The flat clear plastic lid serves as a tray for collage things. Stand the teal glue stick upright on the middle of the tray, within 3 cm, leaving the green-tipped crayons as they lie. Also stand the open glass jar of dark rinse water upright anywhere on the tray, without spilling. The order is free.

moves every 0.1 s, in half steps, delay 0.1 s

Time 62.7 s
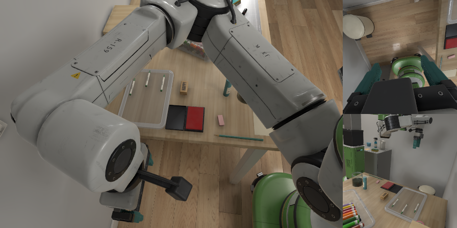C558 R474605272500600500514500599094e507559346

hold
R506502505500502500500
R516506517500508500500
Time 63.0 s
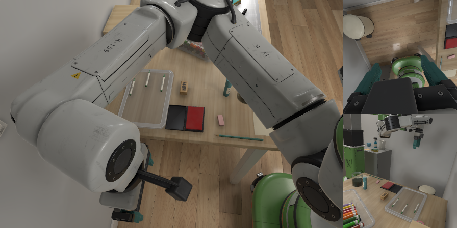C558 R474605273500600500514500599094e507560347

R531512536500514500500
R548518556500520500500
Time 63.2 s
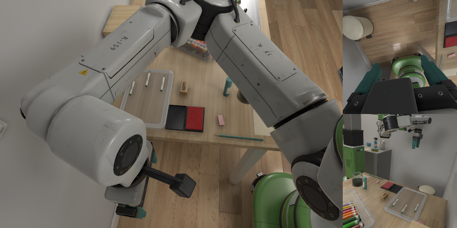C558 R477606276500600500519500598094e512561350

R560524572500522500500
R567528580500522500500
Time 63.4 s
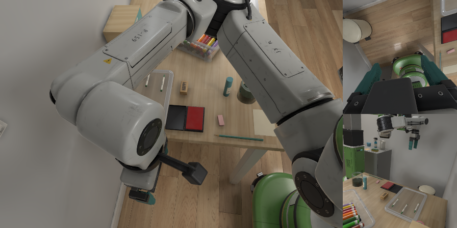C558 R483609284500600500527500596094e522564355

R570528581500524500500
R572528582500524500500e652514529
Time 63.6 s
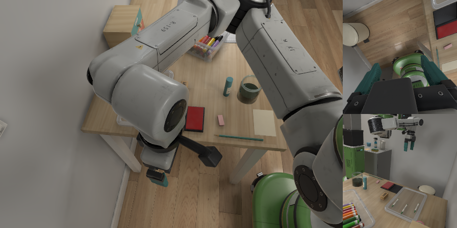C558 R489611290500600500533500594094e529566358

R571528584500522500500e663502515
R571528584501522498500e657516502
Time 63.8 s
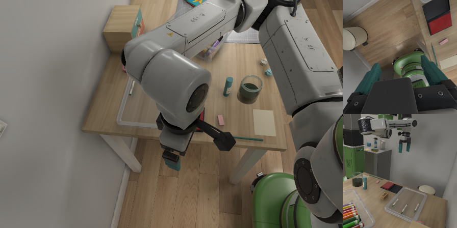C558 R497615299499600500542500591094e545568361

R570530583501524498500e651534490
R570530583500524500500
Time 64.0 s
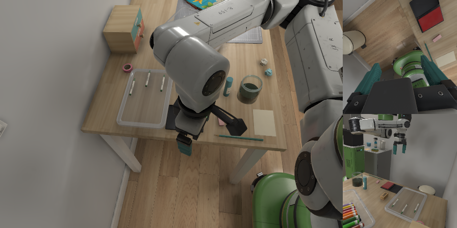C558 R506619311500600500551500586094e571572361

R572528582500522500500e645518458
R572528582501522498500e639498448
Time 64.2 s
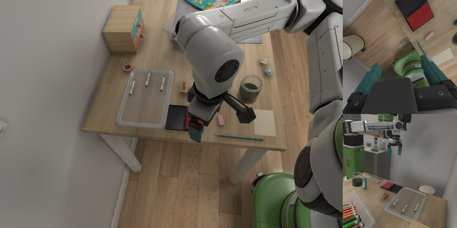C558 R514622320499600499558501581094e587575357

R571528584501524498500e624508443
R570528583500524500500
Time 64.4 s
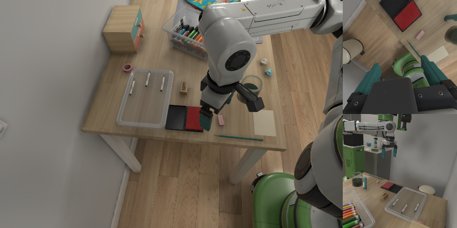C558 R520624327500600500564500577094e595575354

R570528583501522498500
R570528583503522499500
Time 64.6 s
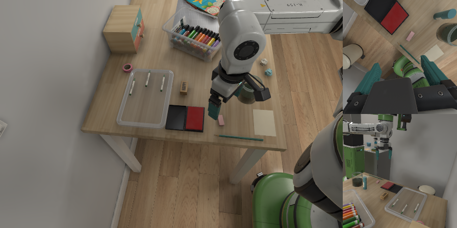C558 R529628338500600499572501570094e611579344

R570530583502524501500
R571528584500524500500
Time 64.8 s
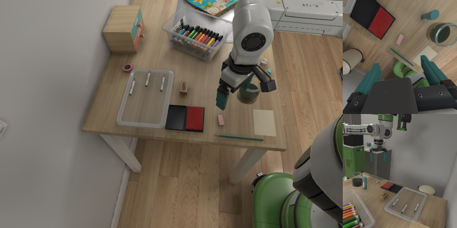C558 R535631345500600500576501565094e615581341

R570530583501524498500
R570532581501524498500
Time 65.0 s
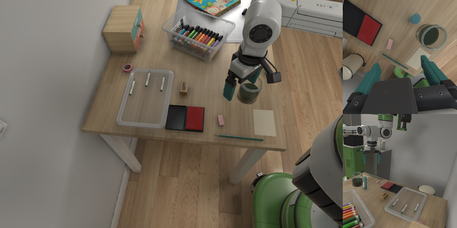C558 R544635356500600499583501556094e623584333

R566534577501522498500
R560538572503522499500
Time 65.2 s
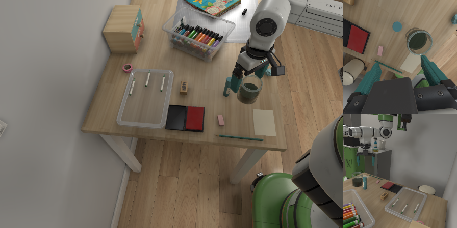C558 R552638365500600499587500549094e626586330

R544538554502520501500
R526532532502516501500
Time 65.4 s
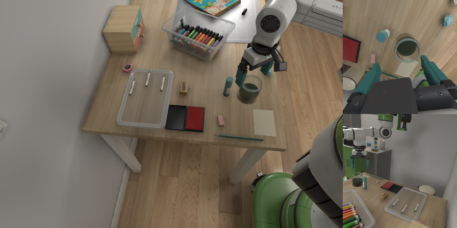C558 R557643371500600500591501542094e627588328

R509520514501510498500
R502508505
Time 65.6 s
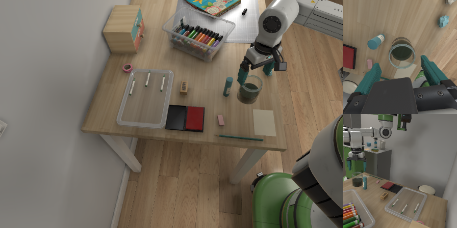C558 R559645372500600500592500538094e627589327

hold
hold
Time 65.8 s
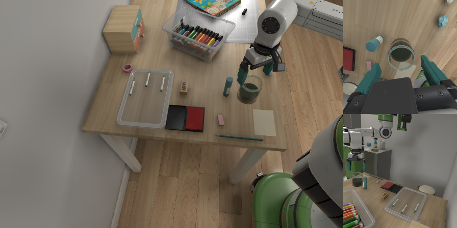C558 R559646373500600500593500538094e627589328

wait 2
R501508498
R504522497
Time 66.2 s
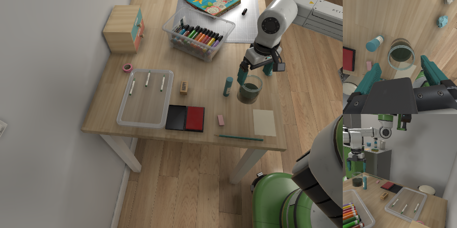C558 R559646373500600500593500538094e627589328

R506542497
R508558497
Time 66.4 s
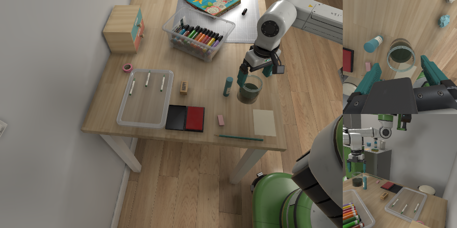C558 R559649372500600500593500538094e627590327

R505564498e502544488
R503564499500500500494
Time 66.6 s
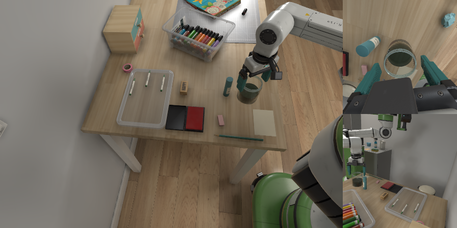C558 R560657372500600500593500538094e628596326

R500550500
R499530502
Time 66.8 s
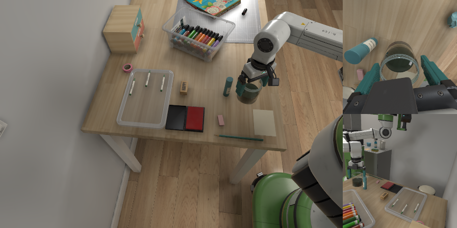C558 R560663372500600500593500538094e627599325

R500512500
hold
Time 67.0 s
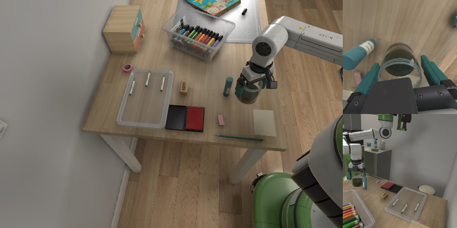C558 R560665372500600500593500538088e627600325

hold
R500500500500500500460
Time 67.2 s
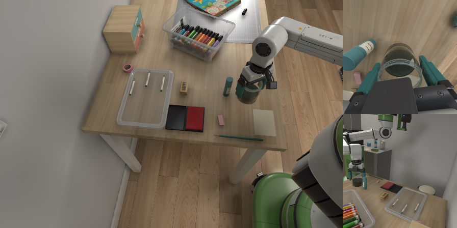C558 R560665372500600500593500538088e627600325

R500500500500500500460
R500500500500500500460
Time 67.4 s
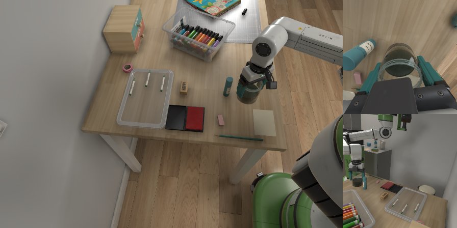C558 R560665372500600500593500538078e627600325

R500500500500500500490
R500494500500500500490
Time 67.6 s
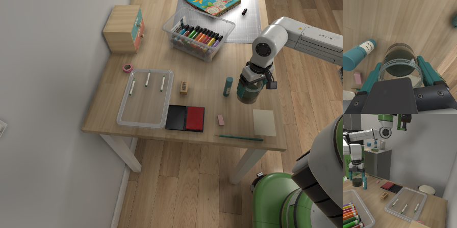C558 R560665372500600500593500538078e627600325

R500482500500500500490
R500464500
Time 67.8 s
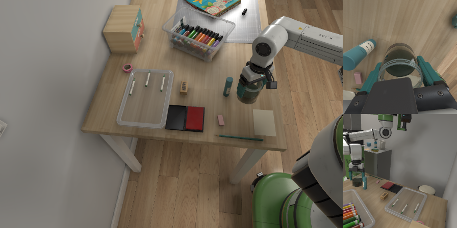C558 R560664372500600500593500538078e627599325

R500448500
R500444500
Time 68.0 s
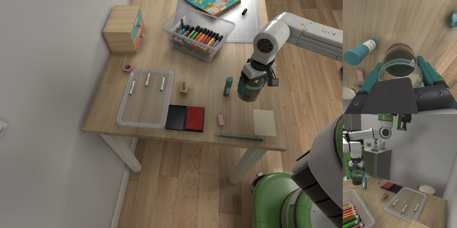C558 R560659372500600500593500538078e628596326

R500456500
R498474499
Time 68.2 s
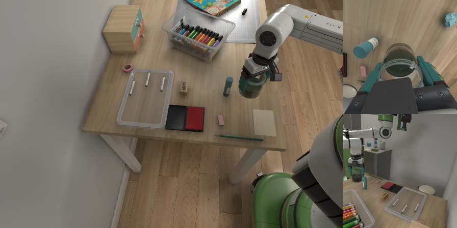C558 R560654372500600500593500538078e628593326

R500488500
hold
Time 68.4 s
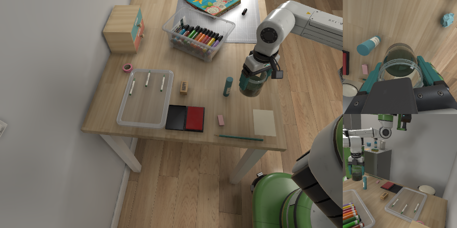C558 R560652372500600500593500538078e628592326

hold
hold
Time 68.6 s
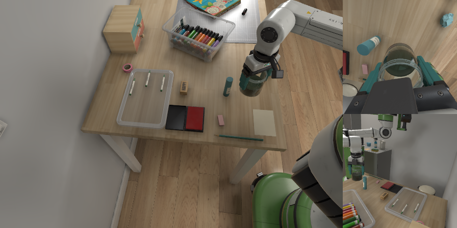C558 R560653372500600500593500538078e628592326

R497498489
R490498477e503510495
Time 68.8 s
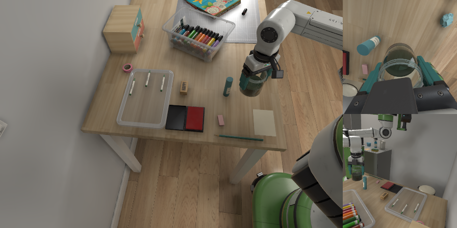C558 R560653371500600500593500538078e628593326

R480498460
R467498447
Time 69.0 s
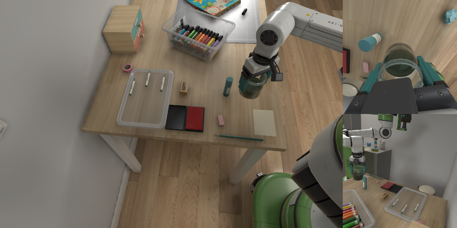C558 R558653368500600500593500538078e628594325

R450498431
R433498425
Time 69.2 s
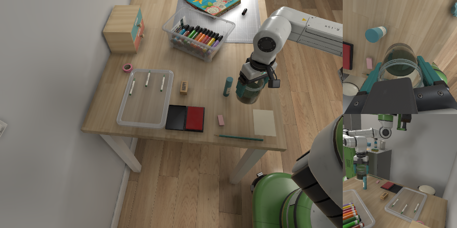C558 R554653362500600500593500538078e628594325

R418498433
R406498447e441518562
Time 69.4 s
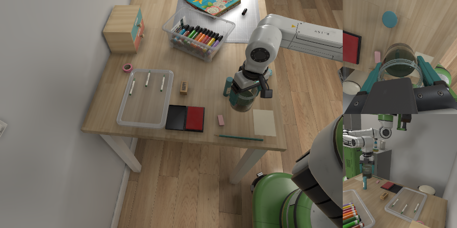C558 R544653353500600500593500538078e623595331

R398498463e422520572
R394498479e407516576
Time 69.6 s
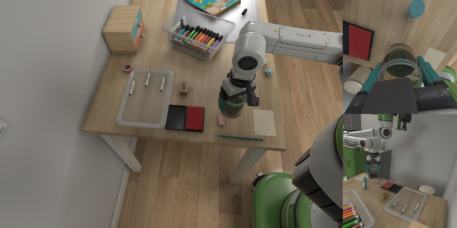C558 R536653349500600500593500538078e619596335

R390498495e397512573
R389498506
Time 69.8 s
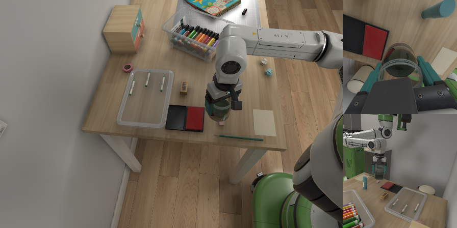C558 R524653348501600500593500538078e609598343

R391498511
R392498514
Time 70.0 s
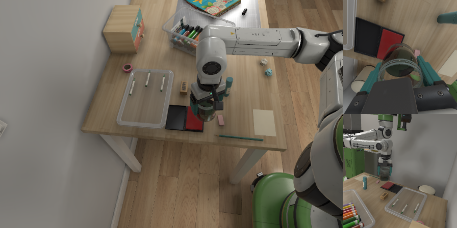C558 R509653349501600500593500538078e591599353

R392496516e393502537
R392496516
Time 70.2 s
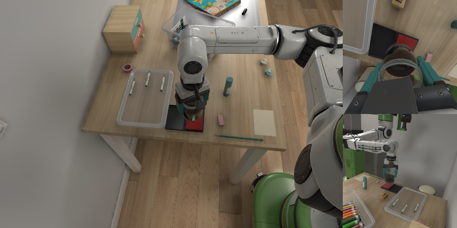C558 R498653350501600500593500538078e579599357

R391498515
R391498515
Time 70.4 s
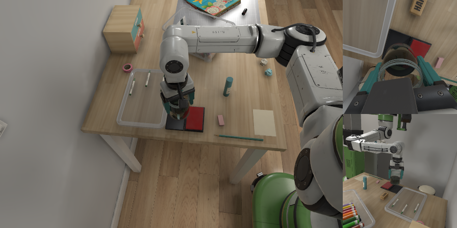C558 R486653352501600499593500538078e567598360

R392498516
R392498516
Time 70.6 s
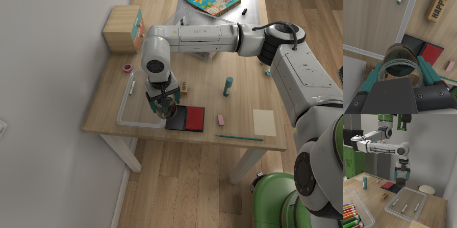C558 R474653353501600499593499538078e556597361

R397508516e404504493
R409518516
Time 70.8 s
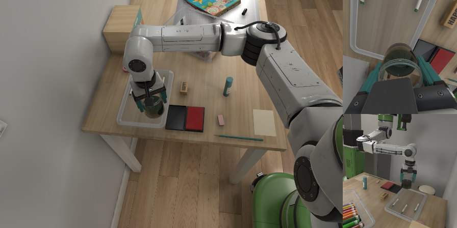C558 R465653354501600500593500538078e550597361

R438532511
R469538509
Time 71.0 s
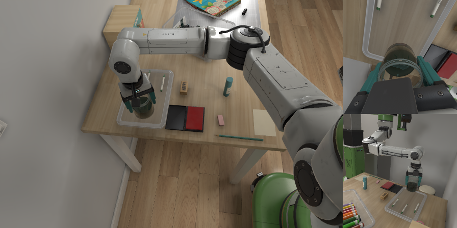C558 R455657356501600500593500538078e537599359

R490532506
R498520504
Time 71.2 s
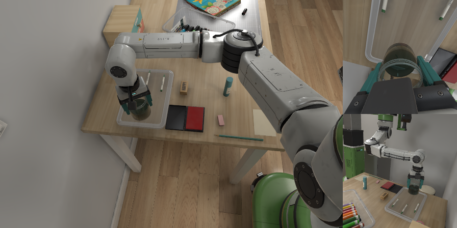C558 R453661356500600500593500538078e536601358

R499508502
hold
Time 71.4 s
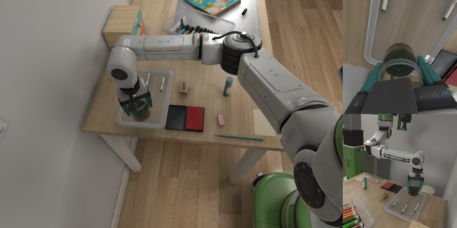C558 R453663356500600500593500538078e536601358

R502500501
hold
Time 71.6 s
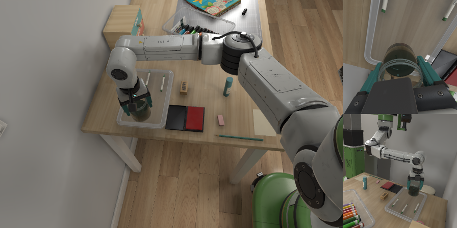C558 R453663356500600500593500538078e536601358

R502502501500500500516
hold
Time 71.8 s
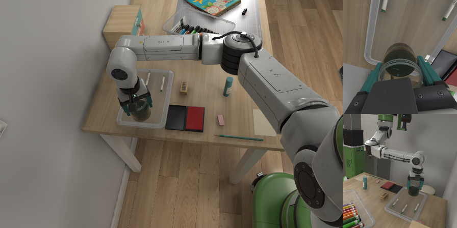C558 R453663356500600500593500538078e536601358

hold
hold
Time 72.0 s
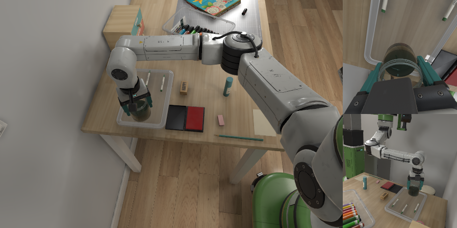C558 R453663356500600500593500538078e536601358

hold
hold
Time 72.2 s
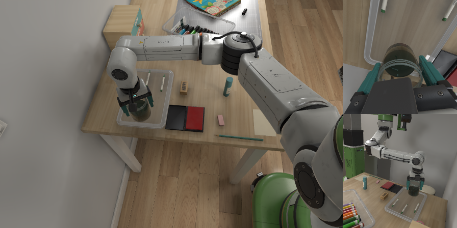C558 R453663356500600500593500538094e536601358

R500496500
R500484500
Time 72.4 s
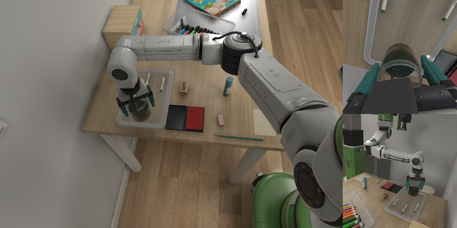C558 R453663356500600500593500538094e536601358

R500468500
R500440500
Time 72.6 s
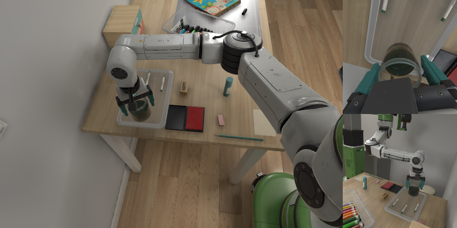C558 R453660357500600500593500538094e536599358

R503416499
R512402502
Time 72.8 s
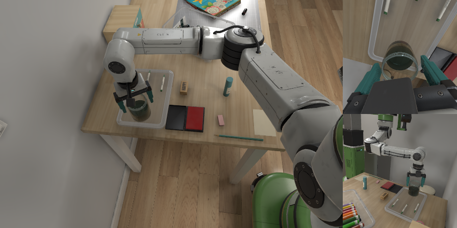C558 R453653357500600500593500538094e536597359

R528406508
R560438515e557478512
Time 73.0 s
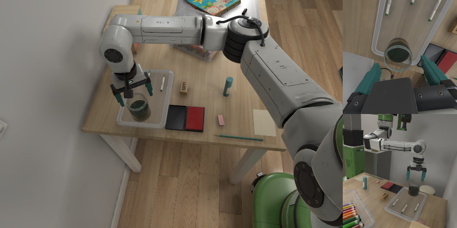C558 R455643357500600500593500538094e537592360

R593474521500500500464
R609500525
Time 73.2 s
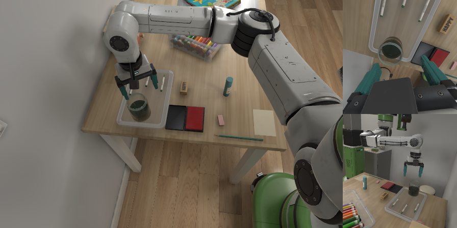C558 R466637359500600500593500538094e548589362

R609508525
R608512527
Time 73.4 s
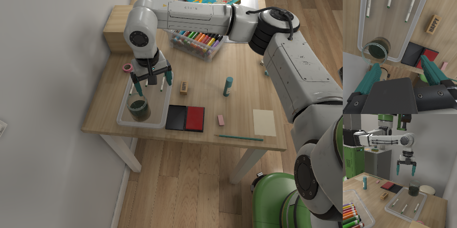C558 R478638362499600501593500538094e560590362

R610512527
R610514527e601518478
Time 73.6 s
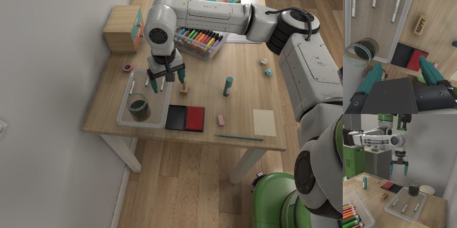C558 R489639365499600501593500538077e571590361

R609514525
R609512525
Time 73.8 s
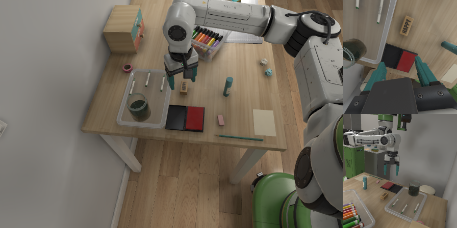C558 R501641368499600500593500538059e583593358

R609512525
R608512527
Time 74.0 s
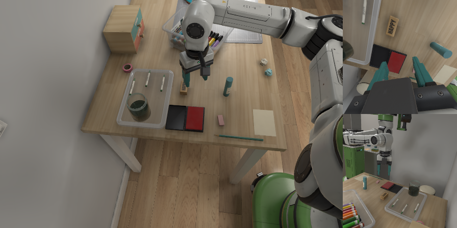C558 R510642370499600500593500538058e588593356

R606512526
R601510523
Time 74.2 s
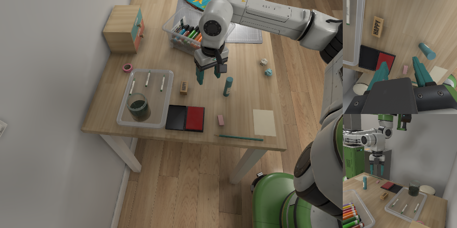C558 R522643373499600500593500538058e598593351

R590510522e567508454
R568506517e545510465
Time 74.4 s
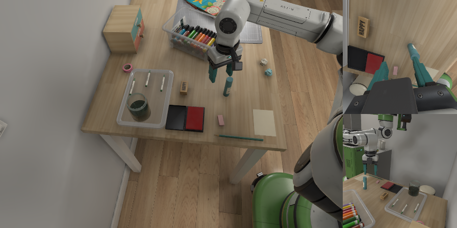C558 R535645376499600500593500538058e610594343

R544504511
R520502506
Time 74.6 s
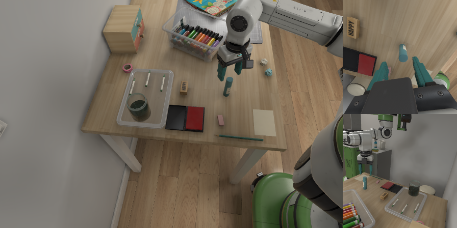C558 R539645377499600500593501538058e612595342

R506500501
hold
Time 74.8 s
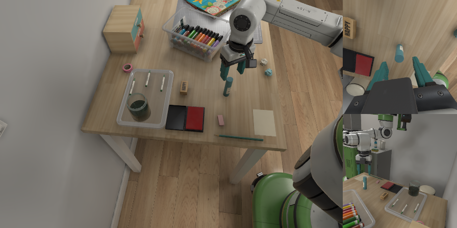C558 R540645377500600500593500538058e614595340

hold
R500512500
R499528497
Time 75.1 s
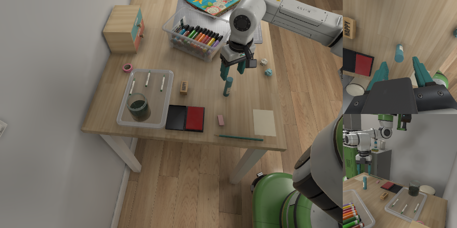C558 R540646377500600500593500538058e614595340

R499550497
R499568497500500500486
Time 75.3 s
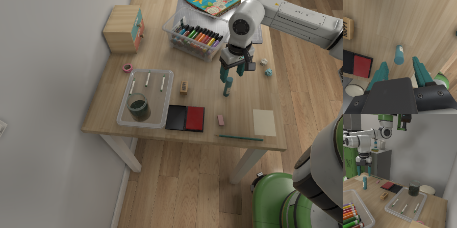C558 R540651377500600500593500538058e614598340

R498578499
R500576500500500500477
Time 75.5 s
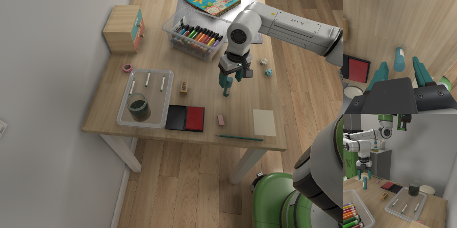C558 R540660377500600500593500538058e613602339

R500558500
R501536498e497526492
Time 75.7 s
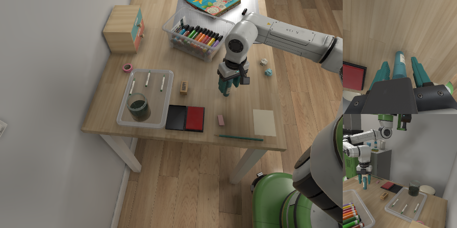C558 R540666377500600500593500538047e613604338

R500516500
hold
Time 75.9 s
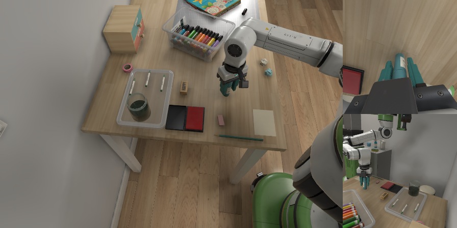C558 R540669377500600500592500538035e613607337

R500500500
R500500500500500500465
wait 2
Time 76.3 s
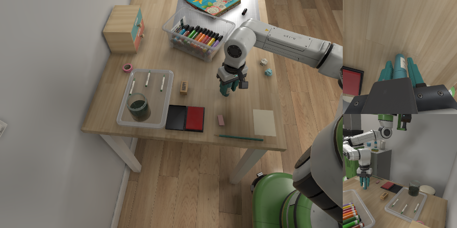C558 R540669377500600500592500538035e612607337

hold
hold
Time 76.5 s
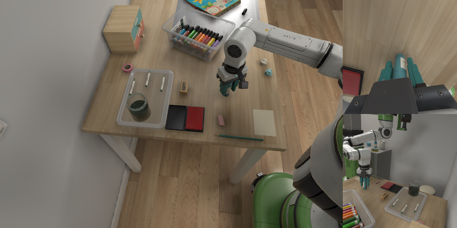C558 R540669377500600500592500538025e612607337

hold
hold
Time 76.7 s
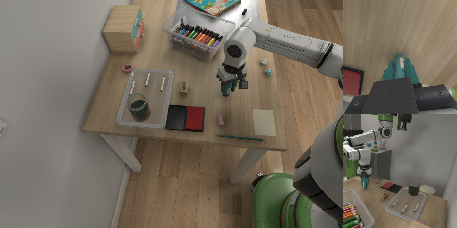C558 R540669377500600500592500538024e612607337

hold
R500496500
R500488500
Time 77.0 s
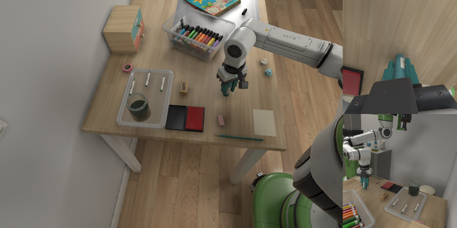C558 R540669377500600500592500538024e612607337

R500476500
R500458500
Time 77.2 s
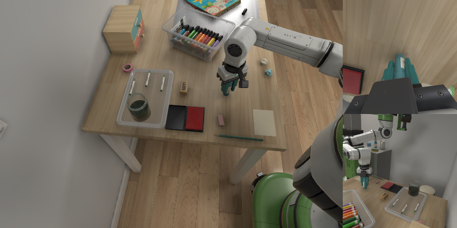C558 R540667377500600500593500538024e613606338

R500446500
R500452500
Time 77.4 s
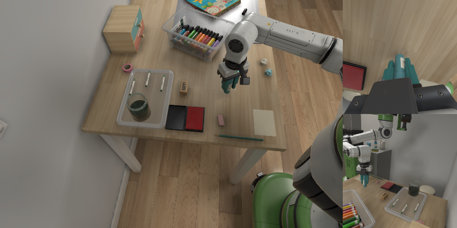C558 R540662377500600500593500538024e613604338

R500468500
R500484500
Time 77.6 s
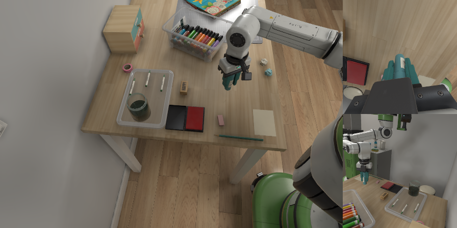C558 R540657377500600500592500538024e613600339

hold
hold
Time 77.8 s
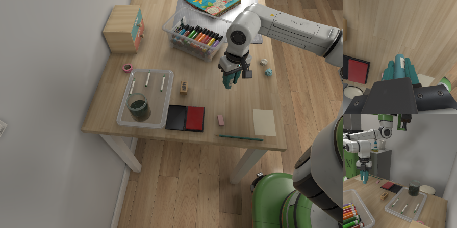C558 R540656377500600500592500538024e613600339

hold
R488500501
R470498500
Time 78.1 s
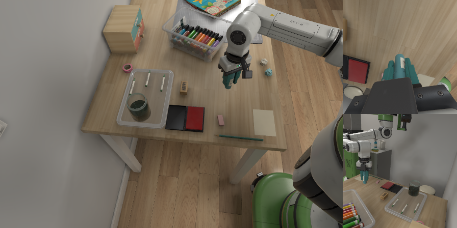C558 R540656377500600500593500538024e613600340

R445498501e460508529
R425500502
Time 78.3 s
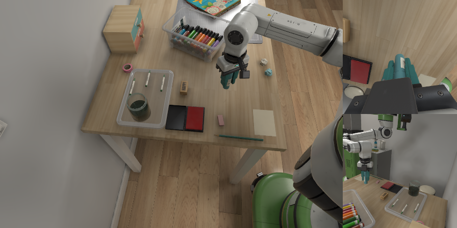C558 R536656377500600500593500538024e609601343

R409500502
R400498502
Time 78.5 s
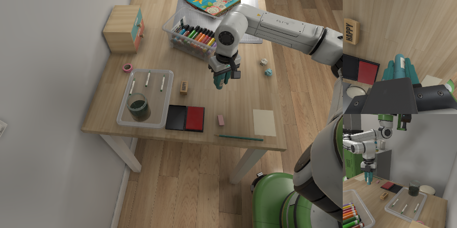C558 R527657377500600500593500538024e601601348

R395500502
R395500502e408504538
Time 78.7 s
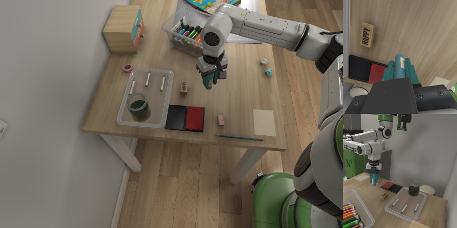C558 R516656378500600500593500538024e591600353

R395500502e407504533
R395500502e405502527
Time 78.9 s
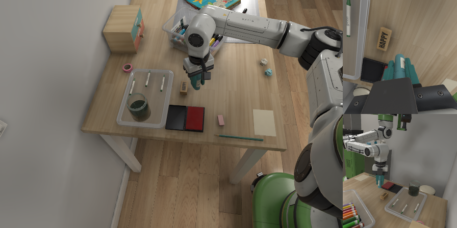C558 R504657378500600499593500538024e581601356

R394500504
R395500502
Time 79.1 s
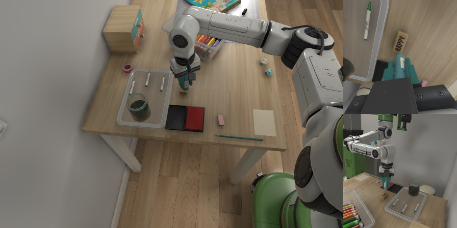C558 R493657378500600499593500538024e570601359

R397500503
R397500503
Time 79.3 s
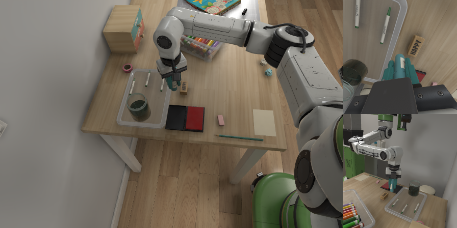C558 R481657378500600499592500538024e559600360

R397508503
R404520502
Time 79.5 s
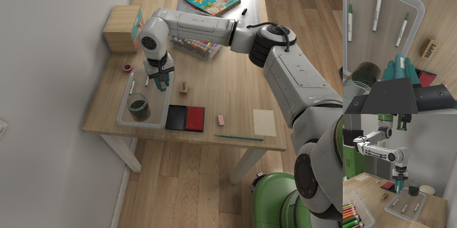C558 R473657379500600499593500538024e553599361

R431534503
R461542502
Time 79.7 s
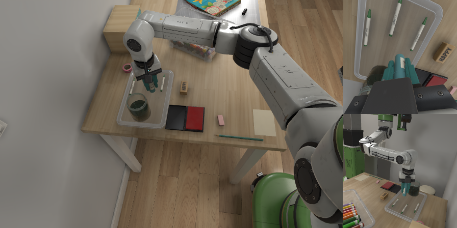C558 R460660379500600500593500538024e539599359

R486538502
R497524501
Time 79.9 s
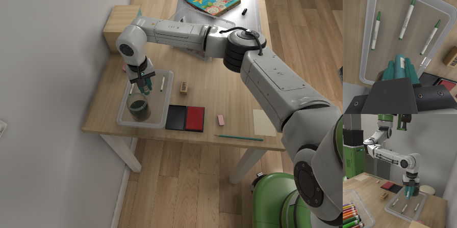C558 R458663379500600500593500538024e537600359

R502510501
hold
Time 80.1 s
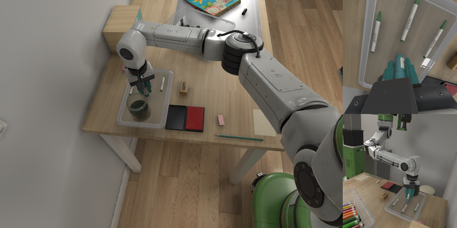C558 R457666379500600500592500538024e537602358

hold
R501502498500500500522
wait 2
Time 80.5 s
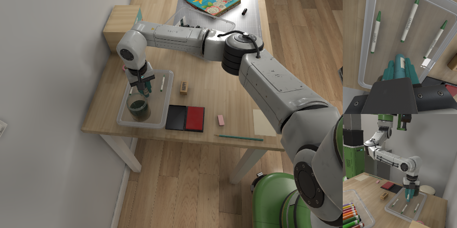C558 R457666379500600500592500538024e537602358

hold
hold
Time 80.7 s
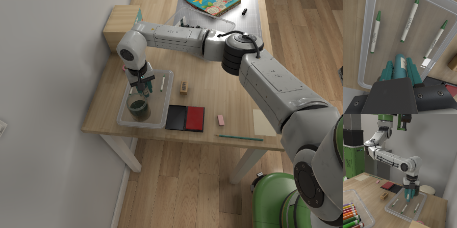C558 R457667379500600500592500538040e537602358

hold
hold
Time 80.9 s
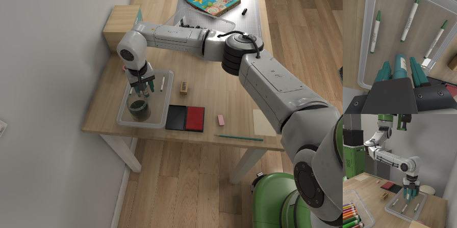C558 R457667379500600500592500538046e537602358

hold
R500492500
R500482500e502498501
R500462500e503486504
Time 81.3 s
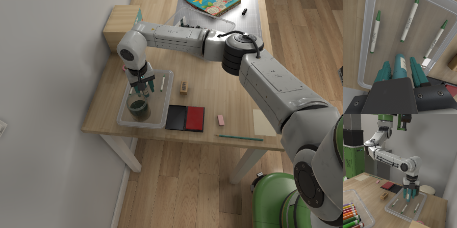C558 R457666379500600500592500538046e537602358

R502440501e501472507
R501418503e503460508
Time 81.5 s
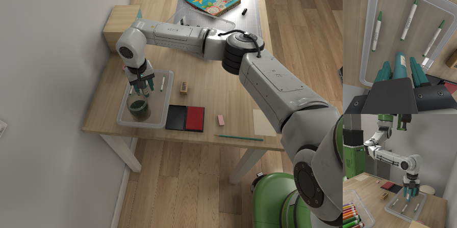C558 R457663379500600500592500538046e537601358

R500406500
R500404500
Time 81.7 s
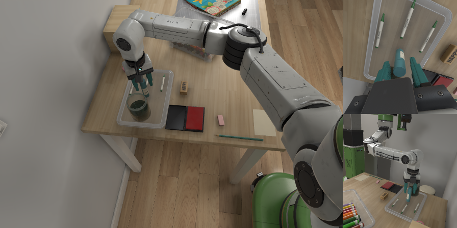C558 R457652379500600500593500538046e538594360

R500412500
R500432500
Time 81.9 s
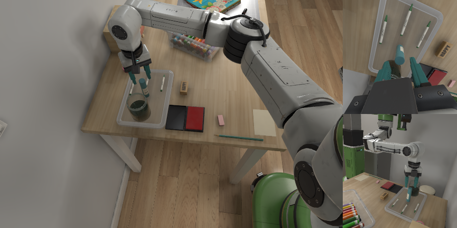C558 R457644379500600500592500538046e537591360

R500454500
R501474498
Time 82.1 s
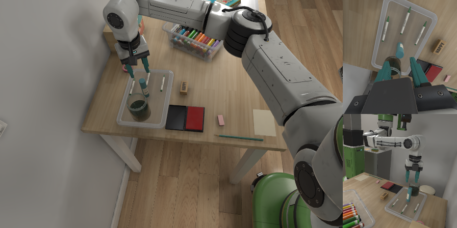C558 R457635379500600500592500538046e537585361

hold
hold
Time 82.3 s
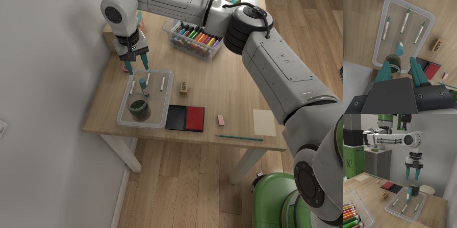C558 R457633379500600500592500538046e537585361

hold
hold
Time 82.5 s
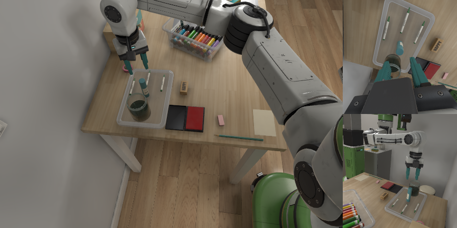C558 R457633379500600500592500538046e537585361

hold
hold
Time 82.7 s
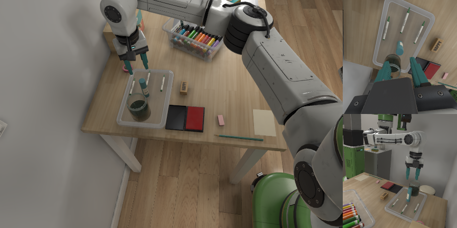C558 R457633379500600500592500538046e537585361

hold
hold
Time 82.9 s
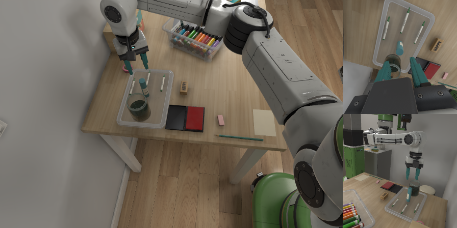C558 R457633379500600500592500538046e537585361

hold
R500498500
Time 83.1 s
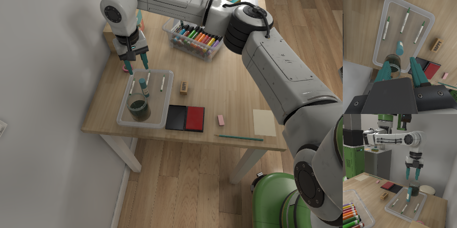C558 R457633379500600500592500538046e537585361

done
